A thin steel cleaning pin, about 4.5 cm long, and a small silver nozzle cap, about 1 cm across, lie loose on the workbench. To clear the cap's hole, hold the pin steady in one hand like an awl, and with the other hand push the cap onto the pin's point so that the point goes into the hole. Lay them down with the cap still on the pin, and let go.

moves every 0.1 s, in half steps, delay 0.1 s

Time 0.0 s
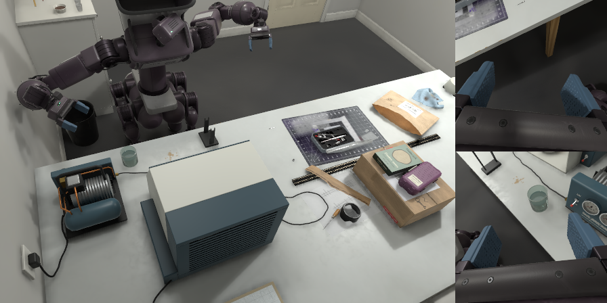C550 R375745486587546484480503402094e299770557 L569741632508563423404526512094e510744727

hold
R499492502 L499494502e497484505
R499474502498500499500e500482500 L499480502498500499500e492456514
R499454504496500499500e498464501 L499460504496500499500e496430524
R497440503496500499500e498450501 L497446505496500499500e503420528
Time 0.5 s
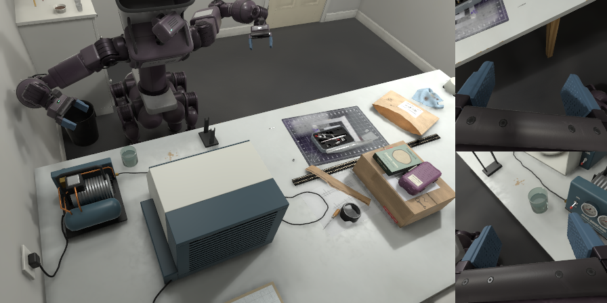C550 R375741487588545483480502402094e299769557 L568738632508562422404527512094e509740728

R497436503e496442501 L497440505e509418527
R499446502500500500500e495444503 L499446502e516428525
R500458500e495446505 L501456498e521438522
R501462498e496448507 L501460498e523444521
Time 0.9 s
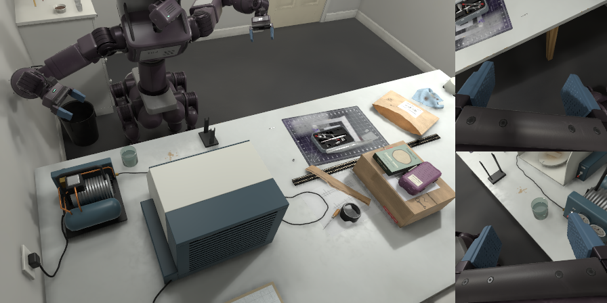C550 R375728487588545483480501402094e298757557 L568726633508561421404527511094e511724733

R501466498502500501500e496446507 L500460500e525444521
R501480496504500501500e495448511 L502470499502500501500e530446520
R502498494503500503500e495462511 L503490495504500501500e526460511
R501508496 L502502494504500501500e514480502
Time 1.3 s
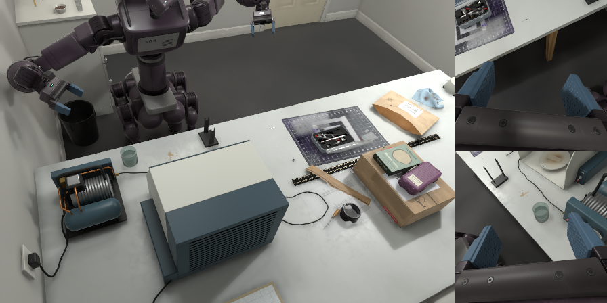C550 R375722487588545484480502402094e297746559 L568719632508562422404527512094e516712738

R501508496502502501500
L501498498
hold
R501494504500500500460 L501498504500500500460
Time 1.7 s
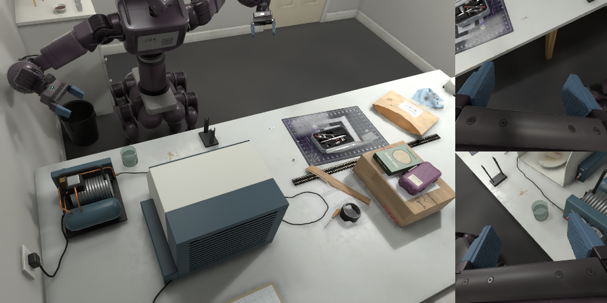C550 R375724486587546483480503402094e297745559 L569720631508563423404526512094e518710738

R511500505498498499460 L502504486498502501460
R528500512496496499460 L505512466495502503460
R553498525492494500500 L512522441490506506464
R577498535490492499500 L519532416485508508500
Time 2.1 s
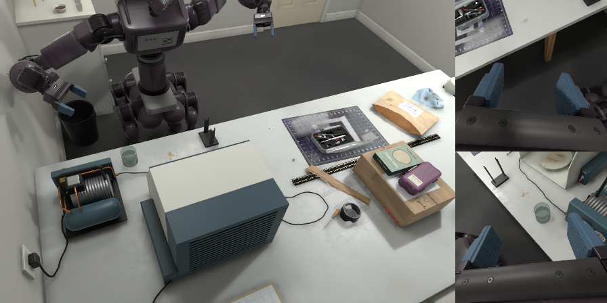C550 R379723488588545484481502402087e297745559 L569722627506562421404525513064e521710737

R592500542488492499470 L523540400483508510500
R596500543488490499500 L524542397483508510500
R594502544488490499500 L521540398485508510500
R594504544488490499500 L521540398487506511500
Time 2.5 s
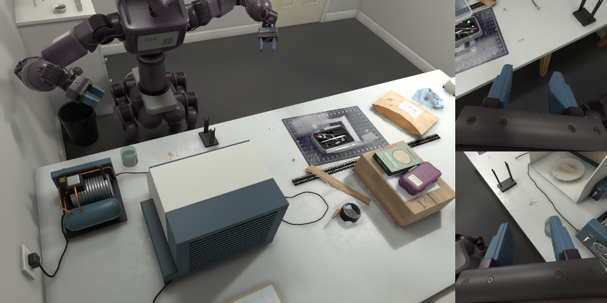C550 R397724497589544486488493401050e299745555 L574730607497552415403520516050e538715727

R594506542488492497500 L524542397489504509500
R594504542488492499500 L524542397490504508500
R594506542490492499500 L523542399490502508500
R595508540490492499500 L523542399492502508500
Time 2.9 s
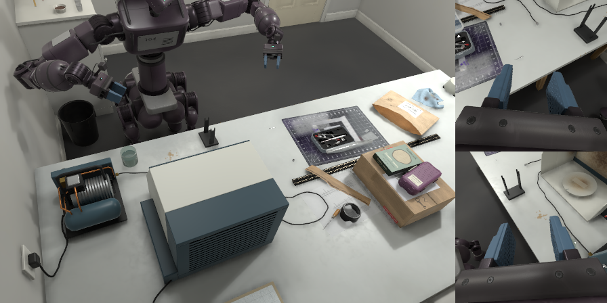C550 R417725506590542488494485401050e303742547 L579739585490545411403515518050e555718712

R595510540490492499500e554504438 L523542399494500509500
R595510540492494500500e567518435 L526542397495500509500
R590512537492494500500 L524540405498498508500e550496408
R582512533494494500500 L522538411498498506500e542492414
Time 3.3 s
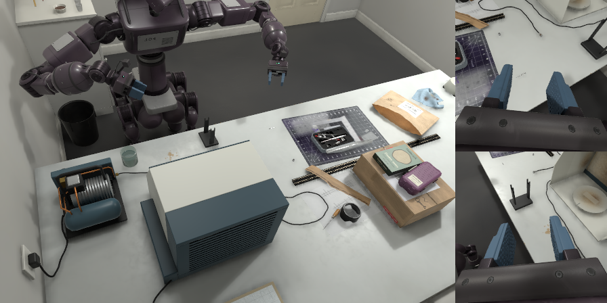C550 R436727514591541489498479402050e314742534 L584748564487541410402510518050e568720693

R577512529494494500500 L519536416499498504500
R572508532494496500500 L519530422499496504500
R570516531496496501500 L518536426501496504500
R572518526496496501500 L519536420501496504500e515538421
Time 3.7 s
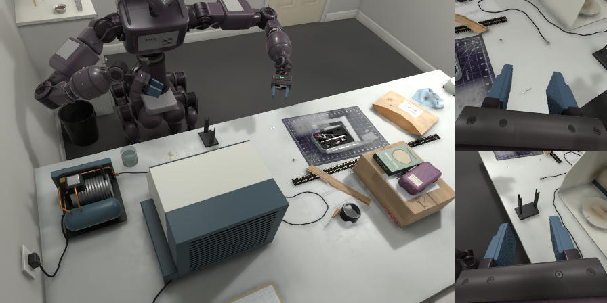C550 R452729521591541491502474403050e330749524 L588755548488540409402507516050e576720675

R576518527496496501500 L520536416503494505500e507560419
R580516532496496501500 L521536415503494505500
R585524531 L523544407505492505500
R589528530498498501500 L523548399507490504500
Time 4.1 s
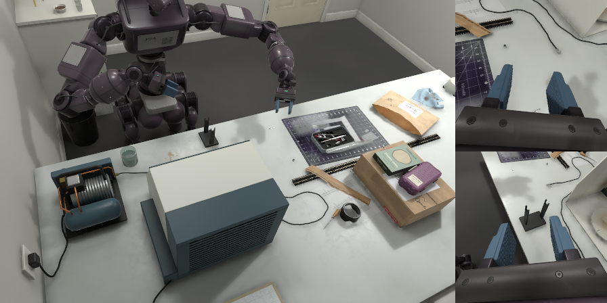C550 R468733527591541492505471404050e349756519 L593763531490541409401504513050e578731659

R593528533498496501500 L524546397509488505500
R593530533499496504500 L524544397510488503500
R591536531 L526548395510486503500
R588538528501500502500e588522511 L526548397510486503500
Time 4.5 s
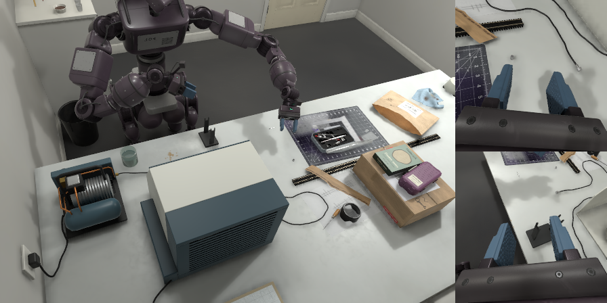C550 R487740534590543494507471405050e370763519 L599772510496547412400501505050e577738636

R580536526501500502500 L523544407512486501500
R567530520501500502500 L518536420510488501500
R548522515501502502500 L511526443508490500500
R529514508 L506518464506492502500
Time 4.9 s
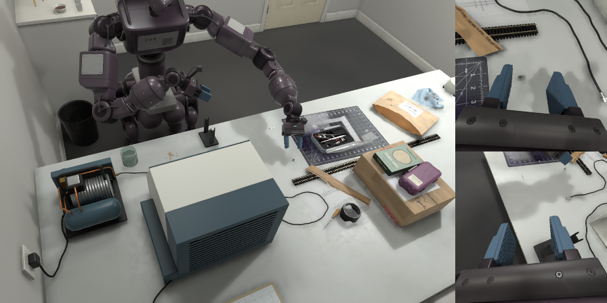C550 R503747539589544494508472404050e387767521 L604780492504553415400500496050e571743613

R514508504 L503510482
hold
hold
hold
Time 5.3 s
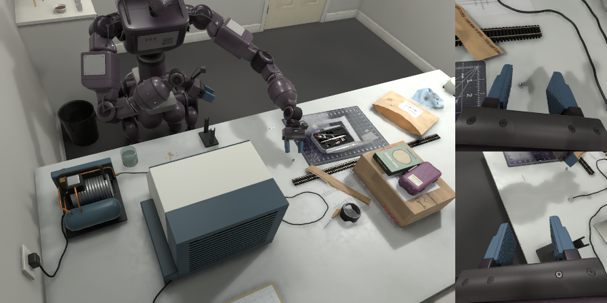C550 R506748539589545493507472404050e390768523 L604782489506554416400500493050e568743606

L505510495501500498471
L511522491
L512532487
L511532489
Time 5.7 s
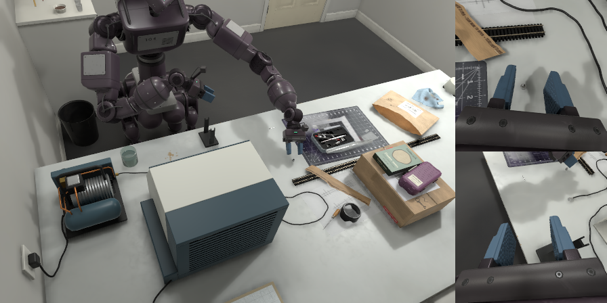C550 R506748539589545493507472404050e390768523 L606785488506554416400500493035e566744604

L510530492
L507526498
L501522498
L500516500
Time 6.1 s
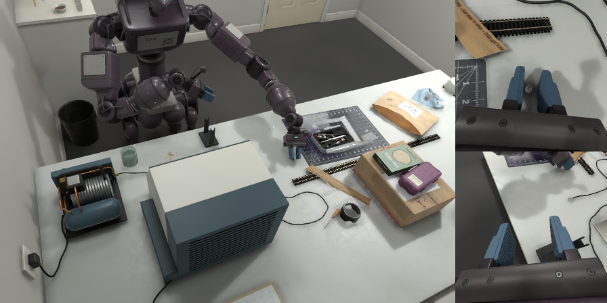C550 R506748539589545493507472404050e390768523 L607791487506554416400500493021e562748599

L500510500
hold
hold
L500500500500500500479
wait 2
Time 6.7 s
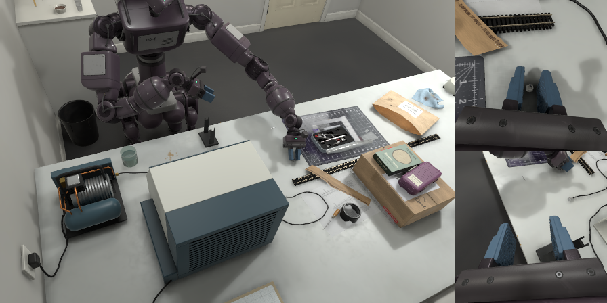C550 R506748539589545493507472404050e390768523 L607793487506554416400501493021e561749598

hold
hold
hold
hold
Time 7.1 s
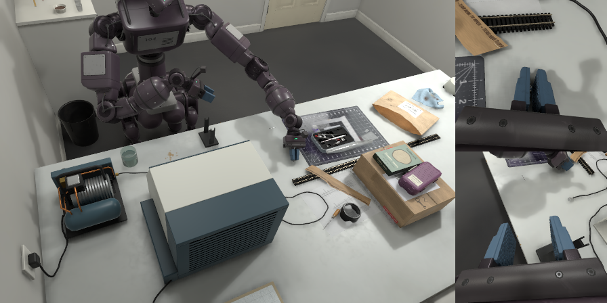C550 R506748539589545493507472404050e390768523 L607793487506554416400500493008e561749598

hold
L498492499508500500500
L496486501519504497500
L489482501527516483500
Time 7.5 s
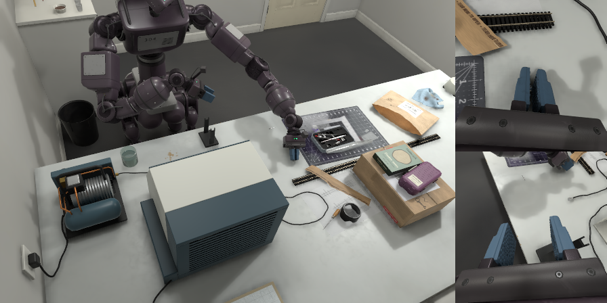C550 R506748539589545493507472404050e390768523 L607792487506557418400501493008e561748598

L482488505534532468500
L477490510539548457500
L471488515542558451500e510454486
L467488522542566451500e511456491
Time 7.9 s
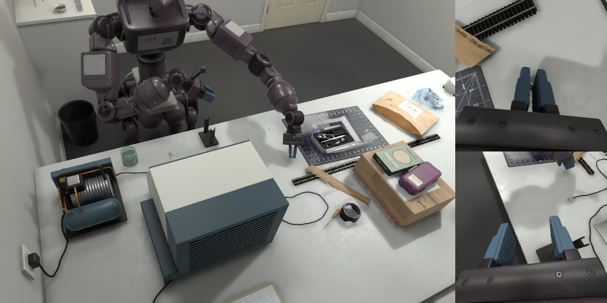C550 R506748539589545493507472404050e390768523 L603789488503575434405523522008e563740595

L463490529541570455500e508462494
L459494537540574461500e509470498
L458490540539578465500
L456492548535582470500
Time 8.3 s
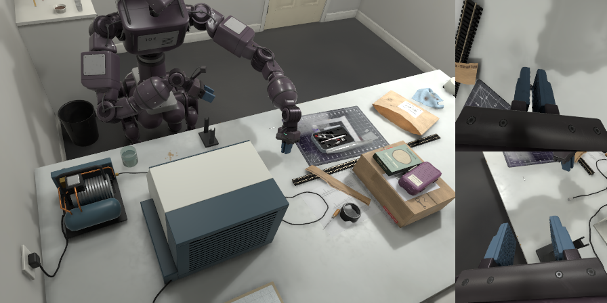C550 R506748539589545493507472404050e390768523 L595787495501591458439534572008e566732594

L455492550533584476500
L456494556530586479500
L455492558527588484500e519476522
R500500500 L454494562524590488500
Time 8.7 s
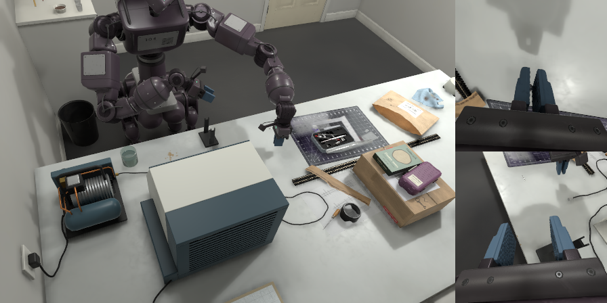C550 R506748539589545493507472404050e390768523 L586785505500598480498520598008e569728597

L454492562521592491500
L456494563516592494500
L458494563513592497500
L458498563508594500500e520482543
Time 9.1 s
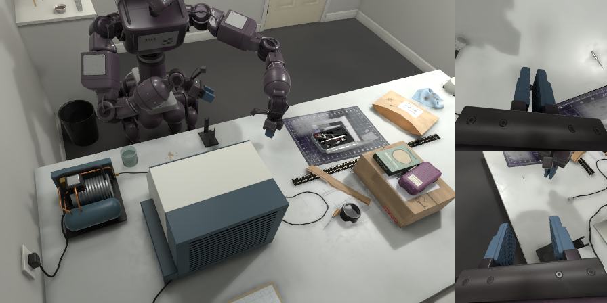C550 R506748539589545493507472404050e390768523 L577784518498600496559505580008e573724604

L459498561504594501500e519480545
L462500558499594502500e519482546
L463504554498594501500
L466506549498594501500
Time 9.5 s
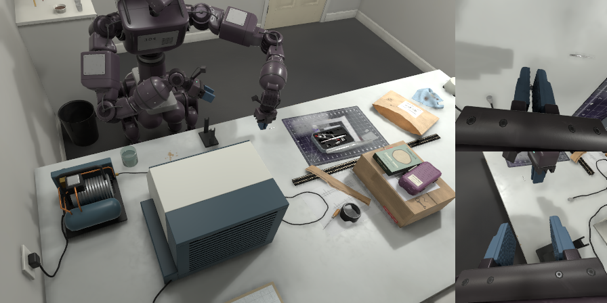C550 R506748539589545493507472404050e390768523 L569784530497600500597503525008e577720613

L469506546498594499500
L470506542496594499500
L471510538498594501500
L473512532498594501500e505490518
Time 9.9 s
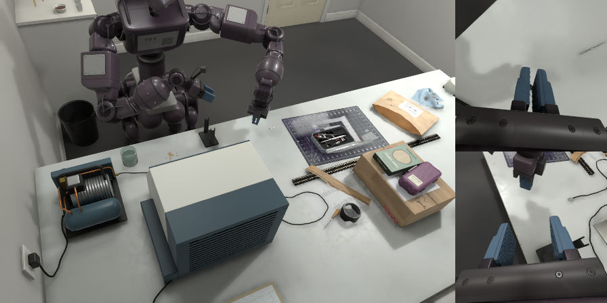C550 R506748539589545493507472404050e390768523 L562785540498600500591502459008e579718621

L474514526498594501500e503490513
L478516521496594501500
L479516515496592501500
L483520510496588499500
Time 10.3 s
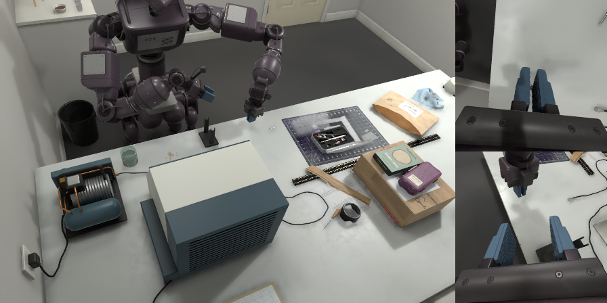C550 R506748539589545493507472404050e390768523 L557788545497600500546501411008e580717624

L484520504498578499500
L488522505498550499500
L492524506498522499500
L495524505500506500500
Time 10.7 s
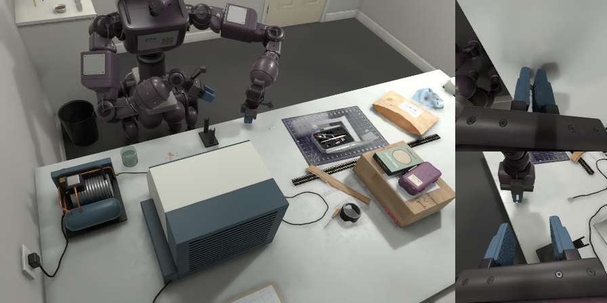C550 R506748539589545493507472404050e390768523 L555793546497600500501500400008e580719624

L498518501
L500512500
L500508500500500500511
hold
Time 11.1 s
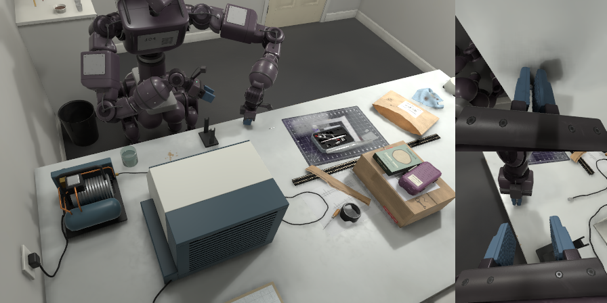C550 R506748539589545493507472404050e390768523 L554796546497600500500500400008e579721624

hold
hold
hold
hold
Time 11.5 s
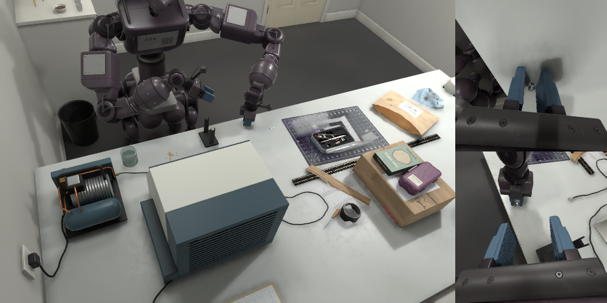C550 R506748539589545493507472404050e390768523 L554796546497600501500501400019e579721624

hold
L502480499
L507462498499500496531
L514456495499498481500
L519464497500498469500e501476488
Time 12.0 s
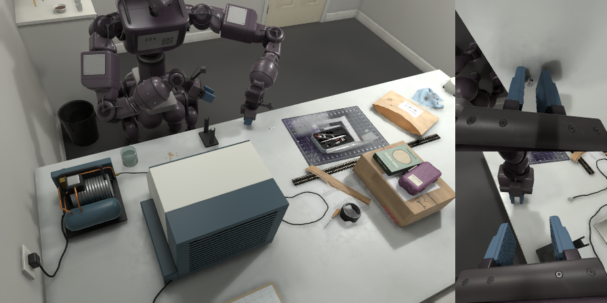C550 R506748539589545493507472404050e390768523 L555793546498600500500500400019e580719624

L527474493502498463500e499482481
L531482492502498463500
L533488492502496463500
L536492491502496463500
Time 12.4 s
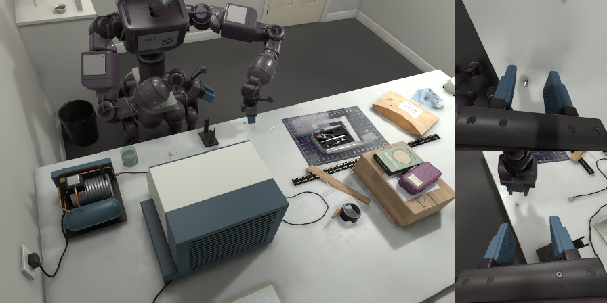C550 R506748539589545493507472404050e390768523 L560787545522598501502501400048e579716621

L538498490502498463500
L539500488500498463500
L542502491500498463500
L540502490502498463500
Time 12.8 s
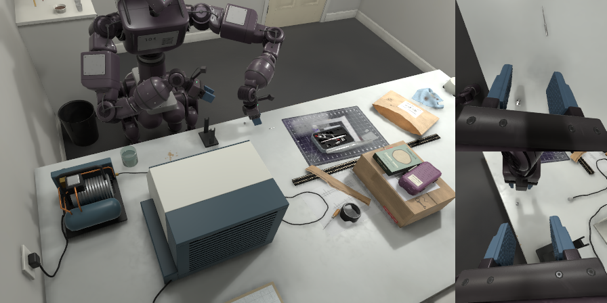C550 R506748539589545493507472404050e390768523 L568786543547588503504501400050e578717617

L540502490502498463500
L539500488500498463500
L538496490500498463500
L533494492501498465500
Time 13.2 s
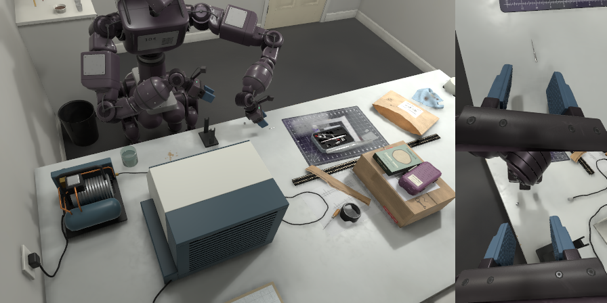C550 R506748539589545493507472404050e390768523 L576786541568573505506501400050e577720612

L524494494501498473500
L516494496499498481500
hold
hold
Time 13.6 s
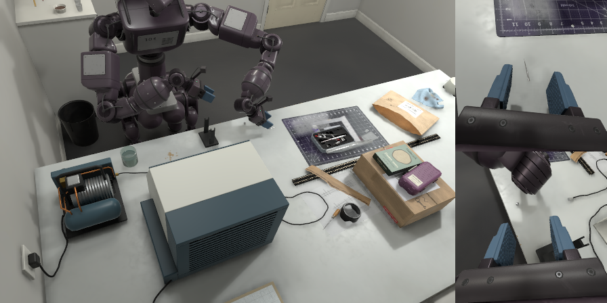C550 R506748539589545493507472404050e390768523 L581785540581558506507500400050e575721609

hold
L508508500500500500468
L516516502
L524522502
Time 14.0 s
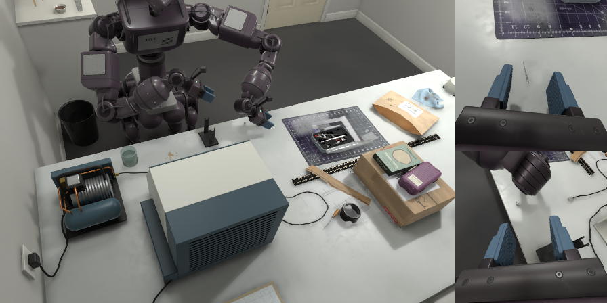C550 R506748539589545493507472404050e390768523 L583785540582557506508500400050e575722609

L524522502501500502500
L518522503
L508522500e497504495
L502520499
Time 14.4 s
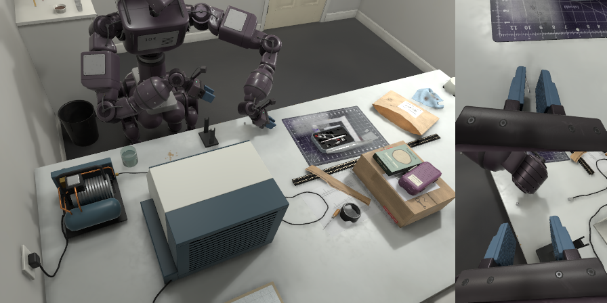C550 R506748539589545493507472404050e390768523 L587790540581558507508501400018e575723609

L501516498
R500500500 L499512502
hold
hold
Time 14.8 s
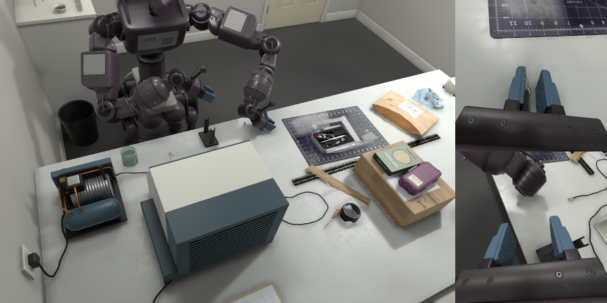C550 R506748539589545493507472404050e390768523 L587792540582558506508500400018e574724609

L500504500500500500482
hold
hold
hold
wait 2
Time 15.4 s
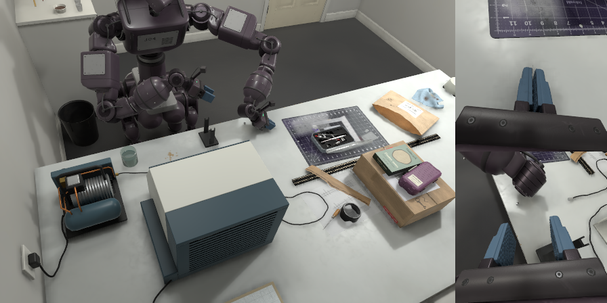C550 R506748539589545493507472404050e390768523 L587792540582557506508500400003e574724608

hold
hold
L501494498498504501500
L501484496496510501500
L501474490492520500500
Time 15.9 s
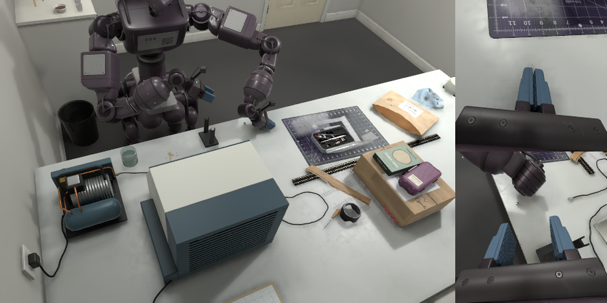C550 R506748539589545493507472404050e390768523 L587792540582558504506499400002e575724609

L499472487490530499500
L498474485488536499500
L498476483488536499500
L496474482487536501500
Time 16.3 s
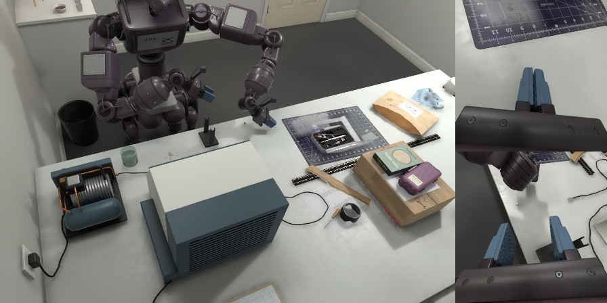C550 R506748539589545493507472404050e390768523 L587786537581557483484492402002e577719615

L495472482489536501500
L495472482489538501500
L493474481489538503500
L492476483488536505500
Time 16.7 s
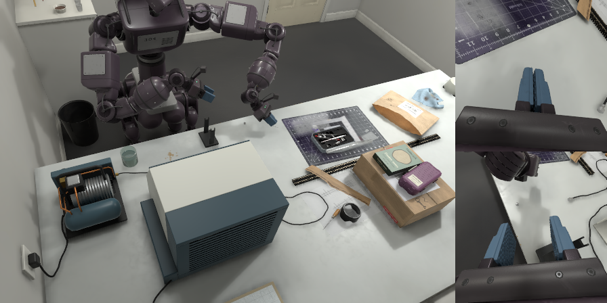C550 R506748539589545493507472404050e390768523 L586781533572555458459485410002e580714622

L492474485488536505500
L491476487488536505500
L489476487488536505500
L487476488490536506500
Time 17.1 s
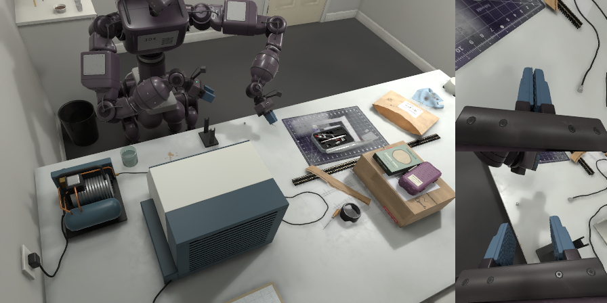C550 R506748539589545493507472404050e390768523 L584776531559553439441477423002e581709630

R502502501502500501500 L488476491490536508500e502470530
R510506503503498503500 L487476494490538508500
R522512504505498503500 L485476494492538508500
R537520508507498506500 L484478498494536509500
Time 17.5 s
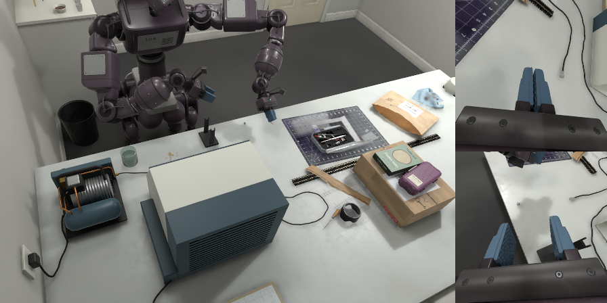C550 R507749540589546495508474404050e391768523 L581770528535550421422468446002e582704636

R549528511509498506500 L485478500493536511500
R555532513511498507500 L485480502493536511500
R555536511511500507500 L485480502493536511500
R554538508511500507500 L482480504493536511500
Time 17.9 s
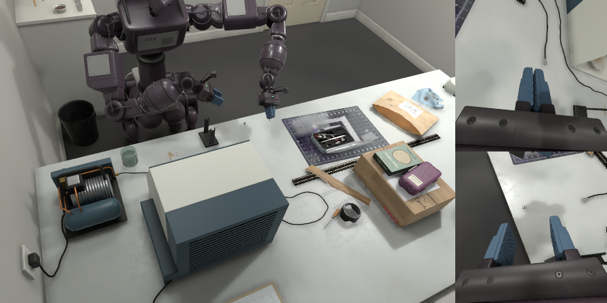C550 R517754542586550499510481402050e399768525 L578766528510547413414460469002e582701642

R553538510511500507500 L483480508495538511500
R551538510509502505500 L483480510495538509500
R552540508509504505500 L483480510497536510500
R550544507509504505500 L482480512497536512500
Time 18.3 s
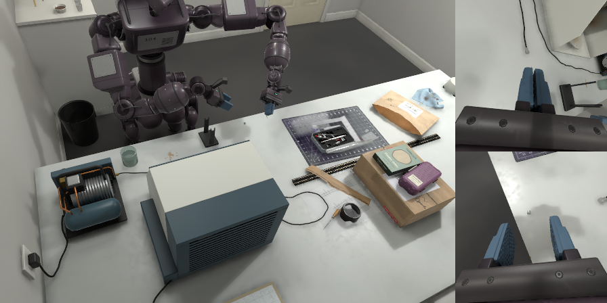C550 R528762544584554502510488401050e408769529 L574762530483544412412453494002e582704648

R548542507507504504500 L485478510497536512500
R546544506507506504500 L484480512499536512500
R546544504507508504500 L482480512499538512500
R545548504508510502500 L484480512499538512500
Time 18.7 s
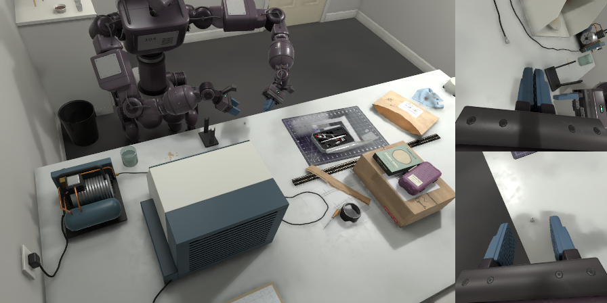C550 R539772545582557503507494400050e416770535 L571757532457541419417446516002e582708650

R543548503506510502500 L486480513501536511500
R538546504506508502500 L485480510501536511500
R532538503504508501500 L485480508501536511500
R522528502502506499500 L490484506502528509500
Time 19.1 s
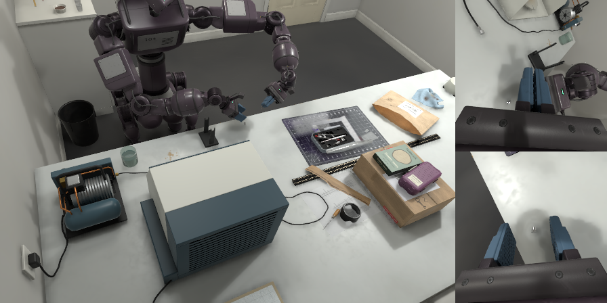C550 R547781546582558500501499400050e424771541 L568753534435537434429440536002e582711647

R515518500502504499500 L495490503503518505500
R506510500 L498494501501510502500
hold
hold
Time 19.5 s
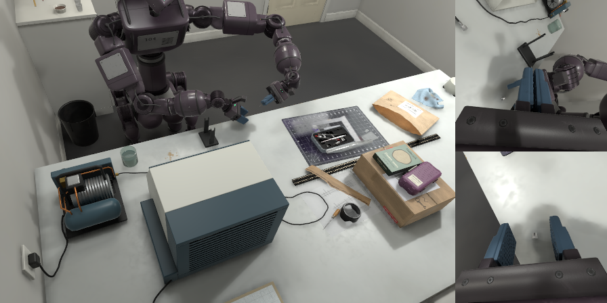C550 R550785546582557499498501400050e426771544 L567751535426535443436437544002e582713643

hold
R504510499499502502470
R511520499498504501500
R511526499498504499500
R506524500
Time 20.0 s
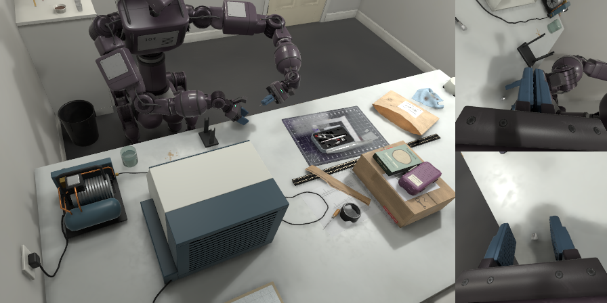C550 R551787546582558497497500400050e427771546 L567751535426535443436437544002e582714643

R502520501
R502514501 L500500500
R500510500
hold
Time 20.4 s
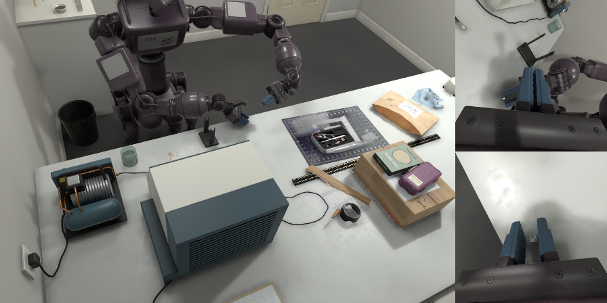C550 R552791546582557496496500400020e428772547 L567751535426535442436437544002e582714643

hold
R500500500500500500480
hold
hold
hold
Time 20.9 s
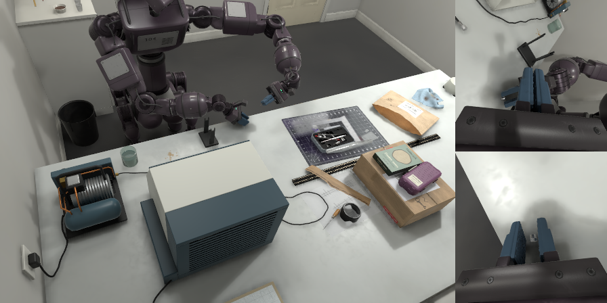C550 R552791546582557496496500400019e428772547 L567751535426535443436437544002e582714643

R501500498
hold
hold
hold
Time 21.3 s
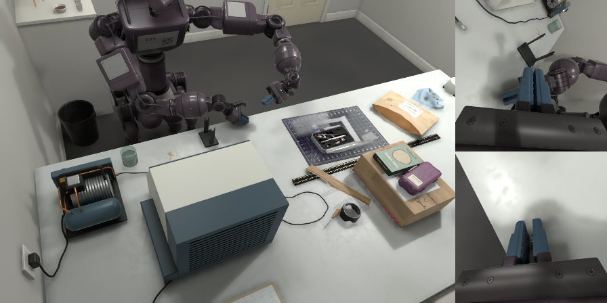C550 R552791546582557496496500400009e428772547 L567751535426535443436437544002e582714643

R498484499494498500500
R498466501488492499500
R496446499480484499500
R495436497476478498500
R494428492474474497500
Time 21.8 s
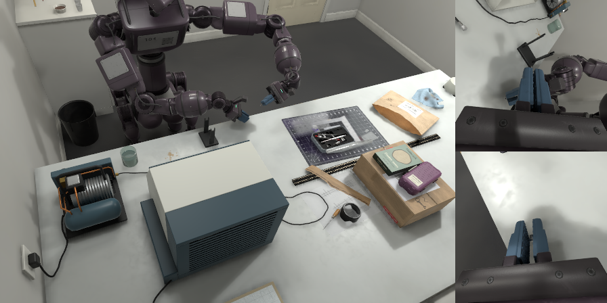C550 R552785546582556496501491400009e427770544 L567751535426535442436437544002e582714643

R494430490474472495500
R496434484474470495500
R496440478476470496500
R499444475477470494500
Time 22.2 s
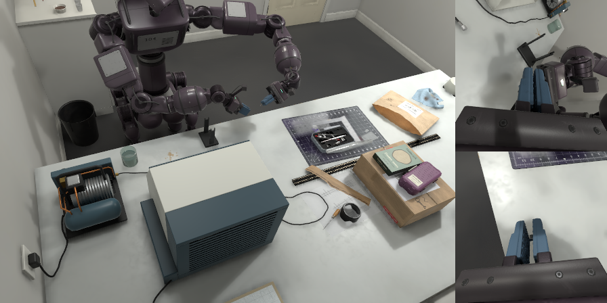C550 R550771544584554502520472406009e426761533 L567751535426535442436437544002e582714643

R499448473477470494500
R502456471479468494500
R502460469479468492500
R504466470479468492500
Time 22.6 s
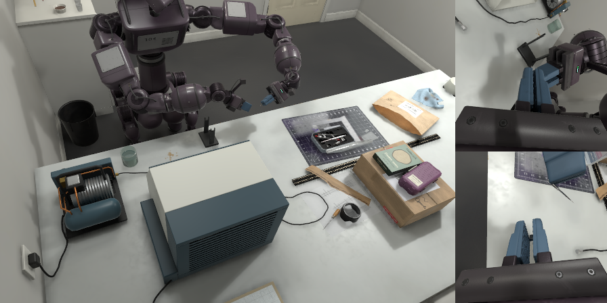C550 R550760539585551512538456418009e425749524 L567751535426535442436437544002e582714643

R504470470479468492500
R506474471479468492500
R507478475480468490500
R508484477482468491500
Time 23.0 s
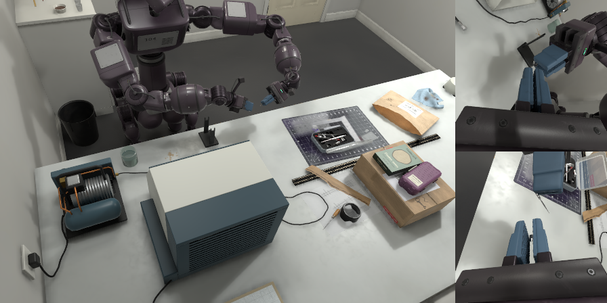C550 R551754532584549524552443436009e426741520 L567751535426535442436437544002e582714643

R510486480482468491500
R509488484480466490500
R508492488480468490500
R506494491484472490500
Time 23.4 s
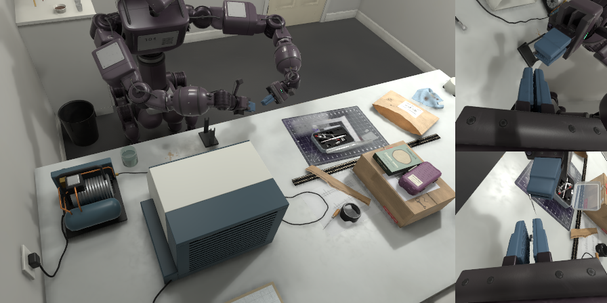C550 R553750528580547537560432458009e430739522 L567751535426535443436437544002e582714643

R507496496486476492500
R514500504491486495500
R516500509496494499500
R512502509
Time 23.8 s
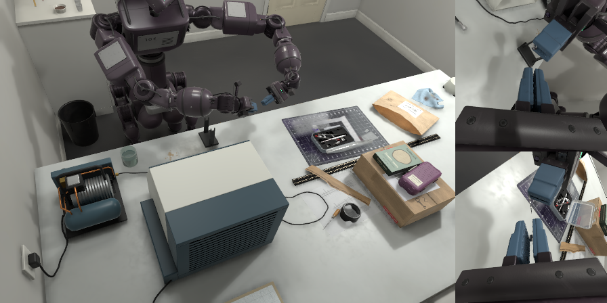C550 R554750527576547545561425474009e435737525 L567751535426535443436437544002e582714643

R504500501
hold
hold
R503498505
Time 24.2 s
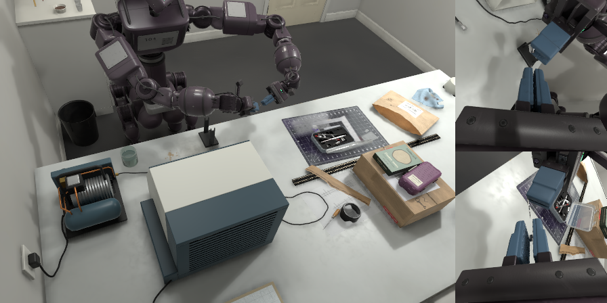C550 R556750528576547546561425475009e437736526 L567751535426535443436437544002e582714643

R504498509
R505498512
R507500512
R507500512
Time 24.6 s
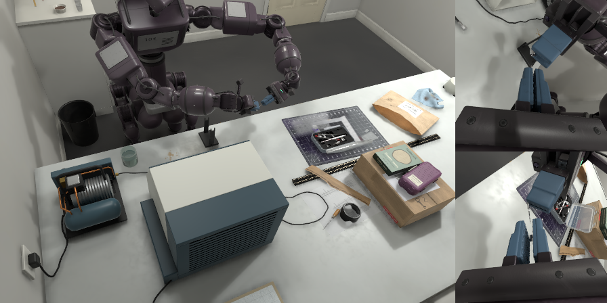C550 R557749530576547546561425475009e437736527 L567751535426535443436437544002e582714643

R507502512
R504500507
hold
hold
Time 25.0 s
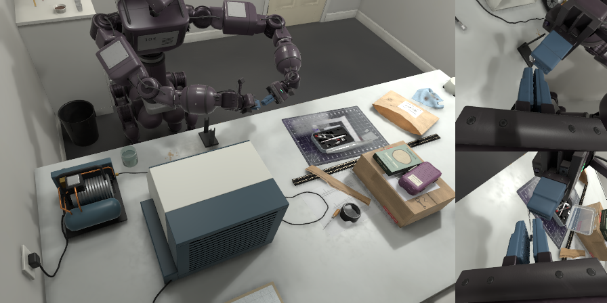C550 R558750532576547546561425475009e438736528 L567751535426535443436437544002e582714643

hold
R500502500
hold
R499502502
R499502502
R501502502
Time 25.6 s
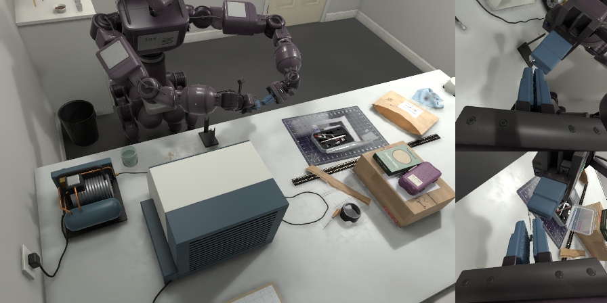C550 R558750532576547546561425475009e438736528 L567751535426535443436437544002e582714643

R503500505
R502500507
R502500507
R503502505
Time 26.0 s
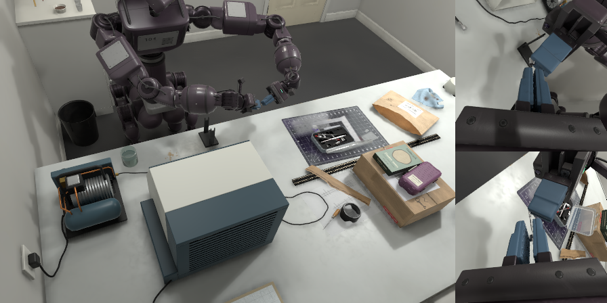C550 R559750533576547546561425476009e438737528 L567751535426535443436437544002e582714643

R505502505
R505500505
R503500505
R501500504
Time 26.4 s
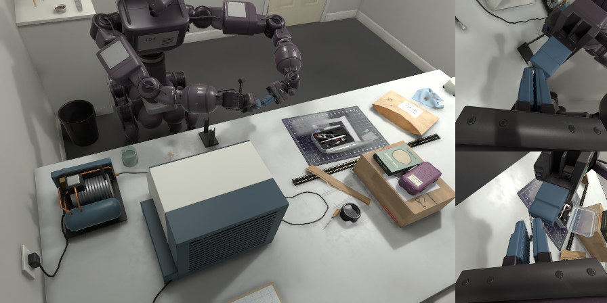C550 R559750534576547546561425475009e439737528 L567751535426535443436437544002e582714643

hold
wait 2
R500500500500500500512
hold
hold
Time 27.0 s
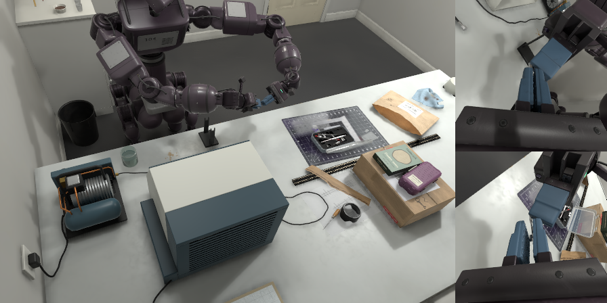C550 R559750535576547546561425475009e439737528 L567751535426535443436437544002e582714643

hold
hold
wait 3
R488496484500500500507
R472492472500500500529
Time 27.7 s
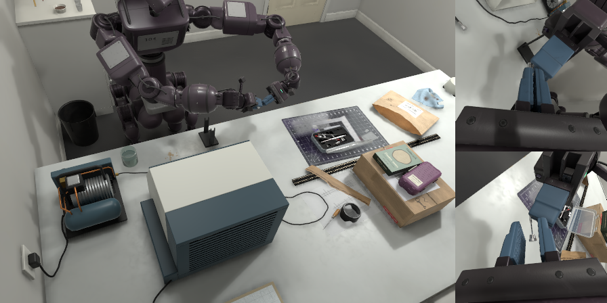C550 R559750535576547546561425475021e439737528 L567751535426535443436437544002e582714643

R446486461
R424480465 L500500500500498500500
R410474472 L500502500499494498500
R407472483 L502506499499490498500
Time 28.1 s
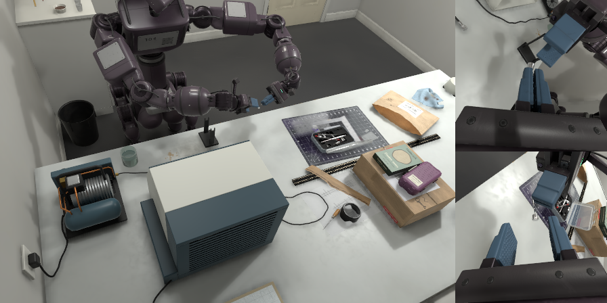C550 R550748528576547545561425475050e430738521 L567751535426535442436437544002e582714643

R406472493 L505510497497482495500
R408472496 L508512494495474495500
R412472495 L510514492494468492500
R421476493 L515514492492464492500
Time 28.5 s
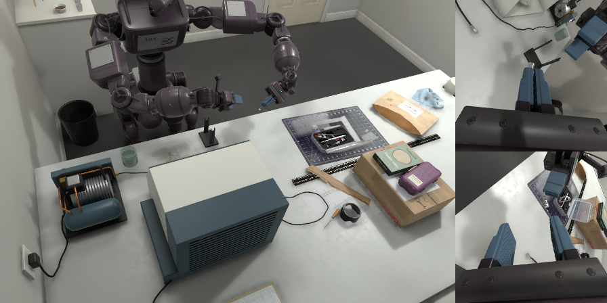C550 R530742525576547545561425475050e411740512 L568753534435536433429440537002e582712647

R439482494 L515516490494464490500
R460490493 L517516490494462490500
R482494497 L518514488494462490500
L519516491497462489500
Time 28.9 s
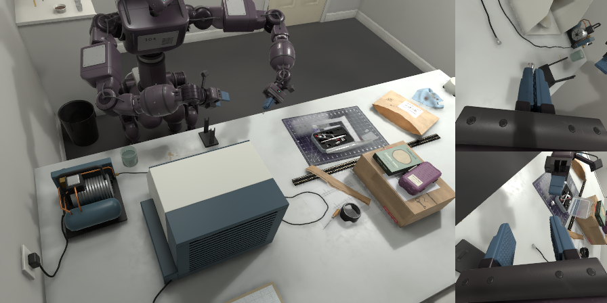C550 R517738524576547545561425476050e399740508 L571756532457536417418446520002e581711652

L520514489499464489500
L519514491499464489500
L517514492499462489500
L516516494501462488500
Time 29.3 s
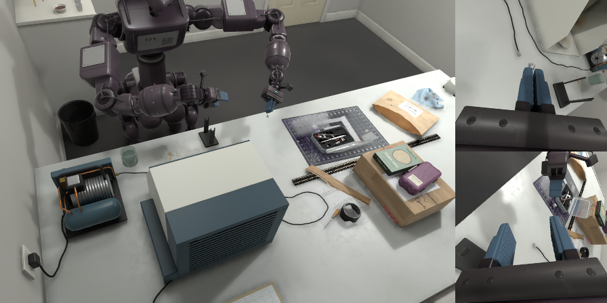C550 R517738524576547545561425476050e398740508 L575759530483537409412453498002e581711653

L518516495503462488500
L520516495503462490500
L517516498503464490500e500516484
L516518500505464489500
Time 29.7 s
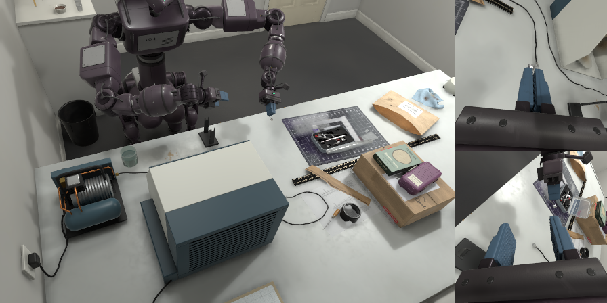C550 R517738524576547546561425476050e398740508 L578762529511538408412460473002e582710650

L516518500507462489500
L516518502506462491500
L514522504508462494500
L513522506508462492500
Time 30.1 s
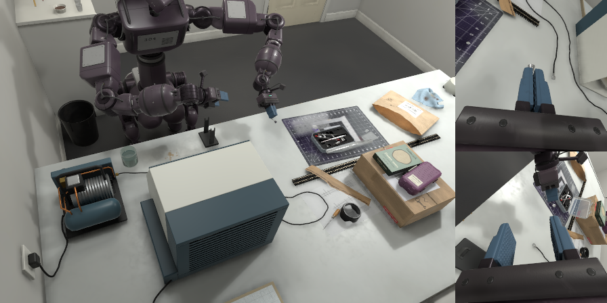C550 R517738524576547546561425476050e398740508 L582766530537540416420468449002e582715646

L512522508510464492500
L511522511510464494500
L511522511510462494500
L509526513509462496500
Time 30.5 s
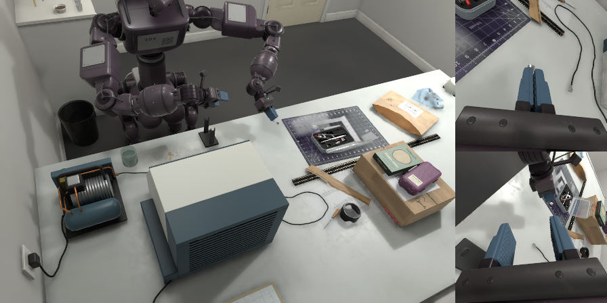C550 R517738524576547545561425476050e398740508 L584771531559543432435476428002e581722641

L507526512511462497500
R500500500 L506526516513464497500
L506526516513464499500
L505528518512462501500
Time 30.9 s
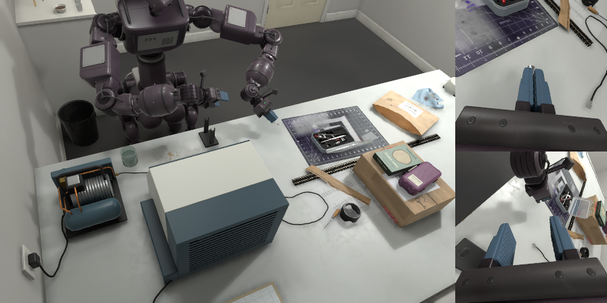C550 R517738524576547546561425476050e398740508 L586776534576545453456483412002e579730633

L504528518512462501500
L502528517512464501500
L500526516512464503500
L500526516512464503500
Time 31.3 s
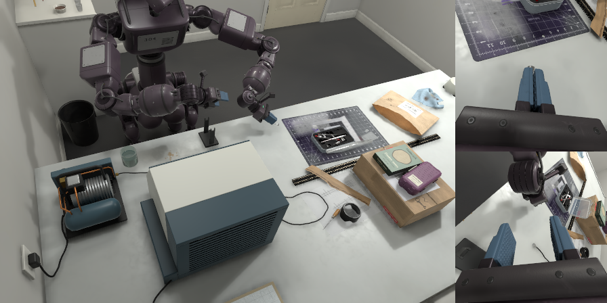C550 R517738524576547545561425476050e398740508 L586782538585549479481491402002e576737626

L498524514512466503500
L499524512511470505500
L500522508507478504500
L498524506
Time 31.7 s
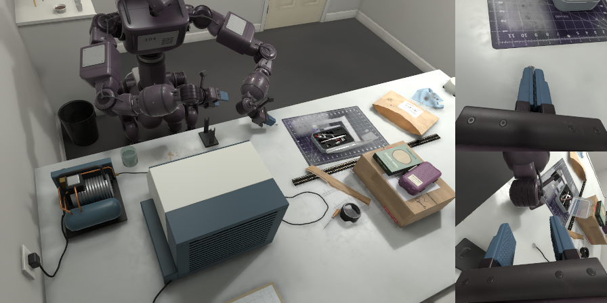C550 R517738524576547545561425476050e398740508 L586787541585552504505499400002e572743619

L499522504500496500500
L499516502
L501510498
L500508500
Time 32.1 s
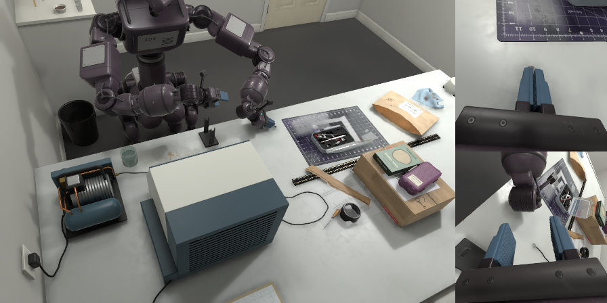C550 R517738524576547546561425476050e398740508 L586791542585553509510500401002e571746618

L500506500
hold
hold
L498500499
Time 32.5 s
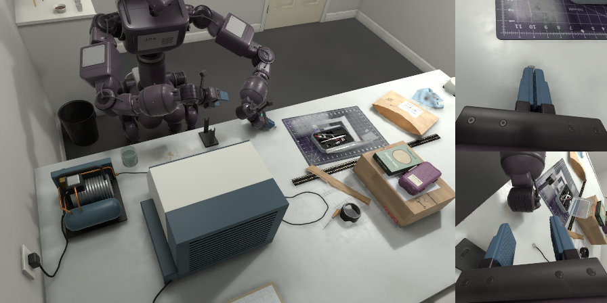C550 R517738524576547546561425476050e398740508 L586792542585553509510500401002e570746618

L496500501
L492500500
hold
L496500499
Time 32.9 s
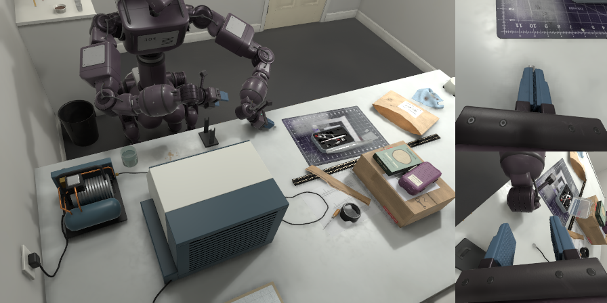C550 R517738524576547546561425476050e398740508 L585792542585553509510500401002e570746618

hold
hold
hold
L496500499
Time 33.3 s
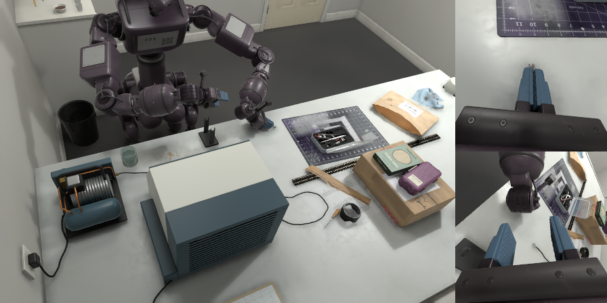C550 R517738524576547546561425476050e398740508 L585792542585553509510500401002e570747618

hold
L496500499
L498500499500500500520
hold
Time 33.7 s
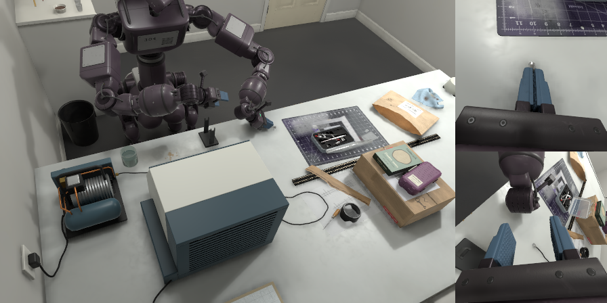C550 R517738524576547546561425476050e398740508 L584792542585553509510500401002e570747617

hold
hold
hold
hold
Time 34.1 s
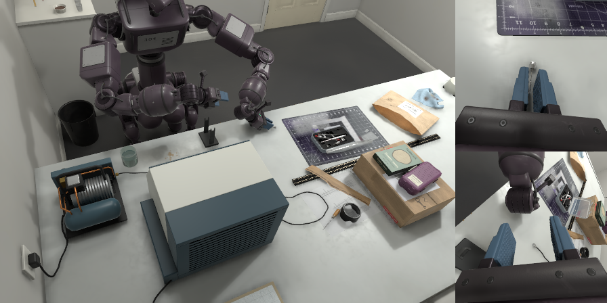C550 R517738524576547546561425476050e398740508 L584792541585553509510500401019e570747617

L500496500
L498478501
L492456500500500500528
L474432497
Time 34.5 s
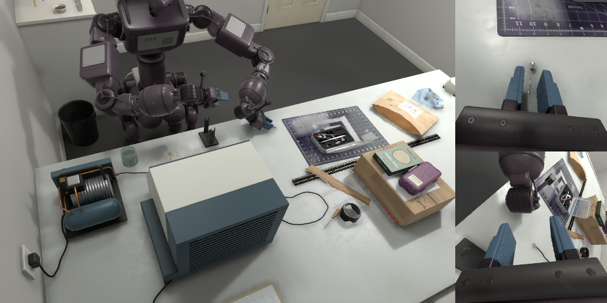C550 R517738524576547546561425476050e398740508 L584791542585553509510500401022e570746617

L458420495e510466484
L460430495e512452478
L473454499e515440477
L489478501e510454484
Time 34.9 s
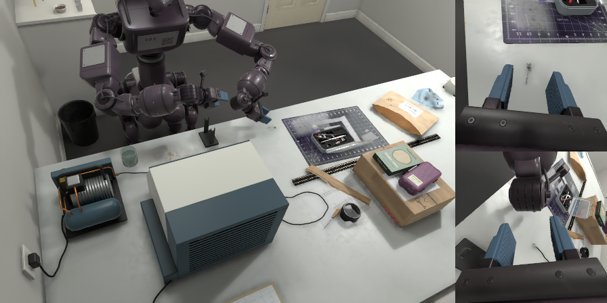C550 R517738524576547546561425476050e398740508 L577776541584553508510500400050e573739615

hold
hold
L500500500
hold
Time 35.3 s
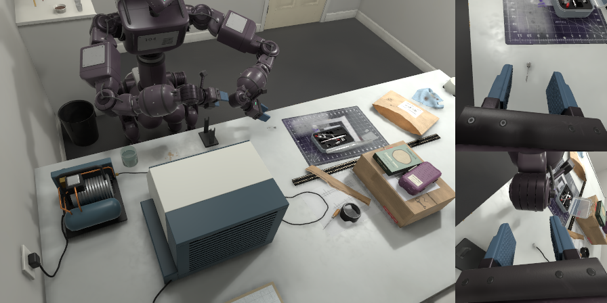C550 R517738524576547546561425476050e398740508 L575774541585553509510500401050e574733613

hold
hold
hold
hold
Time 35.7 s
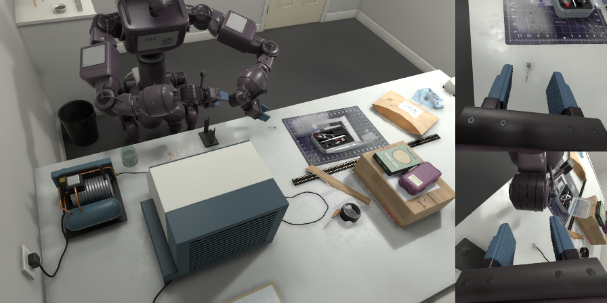C550 R517738524576547545561425476050e398740508 L575774541585553509510500401050e574733613

hold
hold
hold
hold
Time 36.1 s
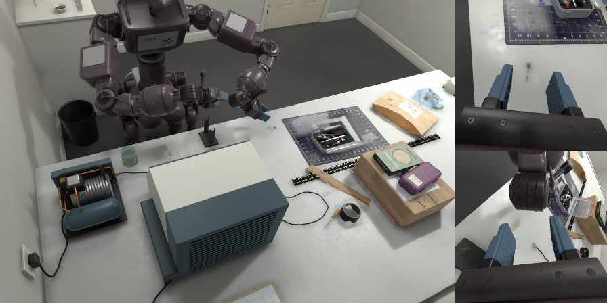C550 R517738524576547545561425476050e398740508 L575773541585553509510500401050e574733613

hold
hold
hold
hold
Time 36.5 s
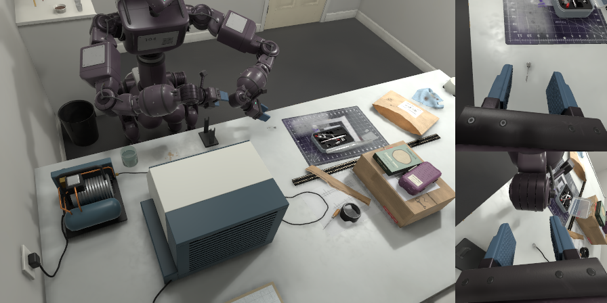C550 R517738524576547546561425476050e398740508 L575774541585553509510500401050e574733613

done
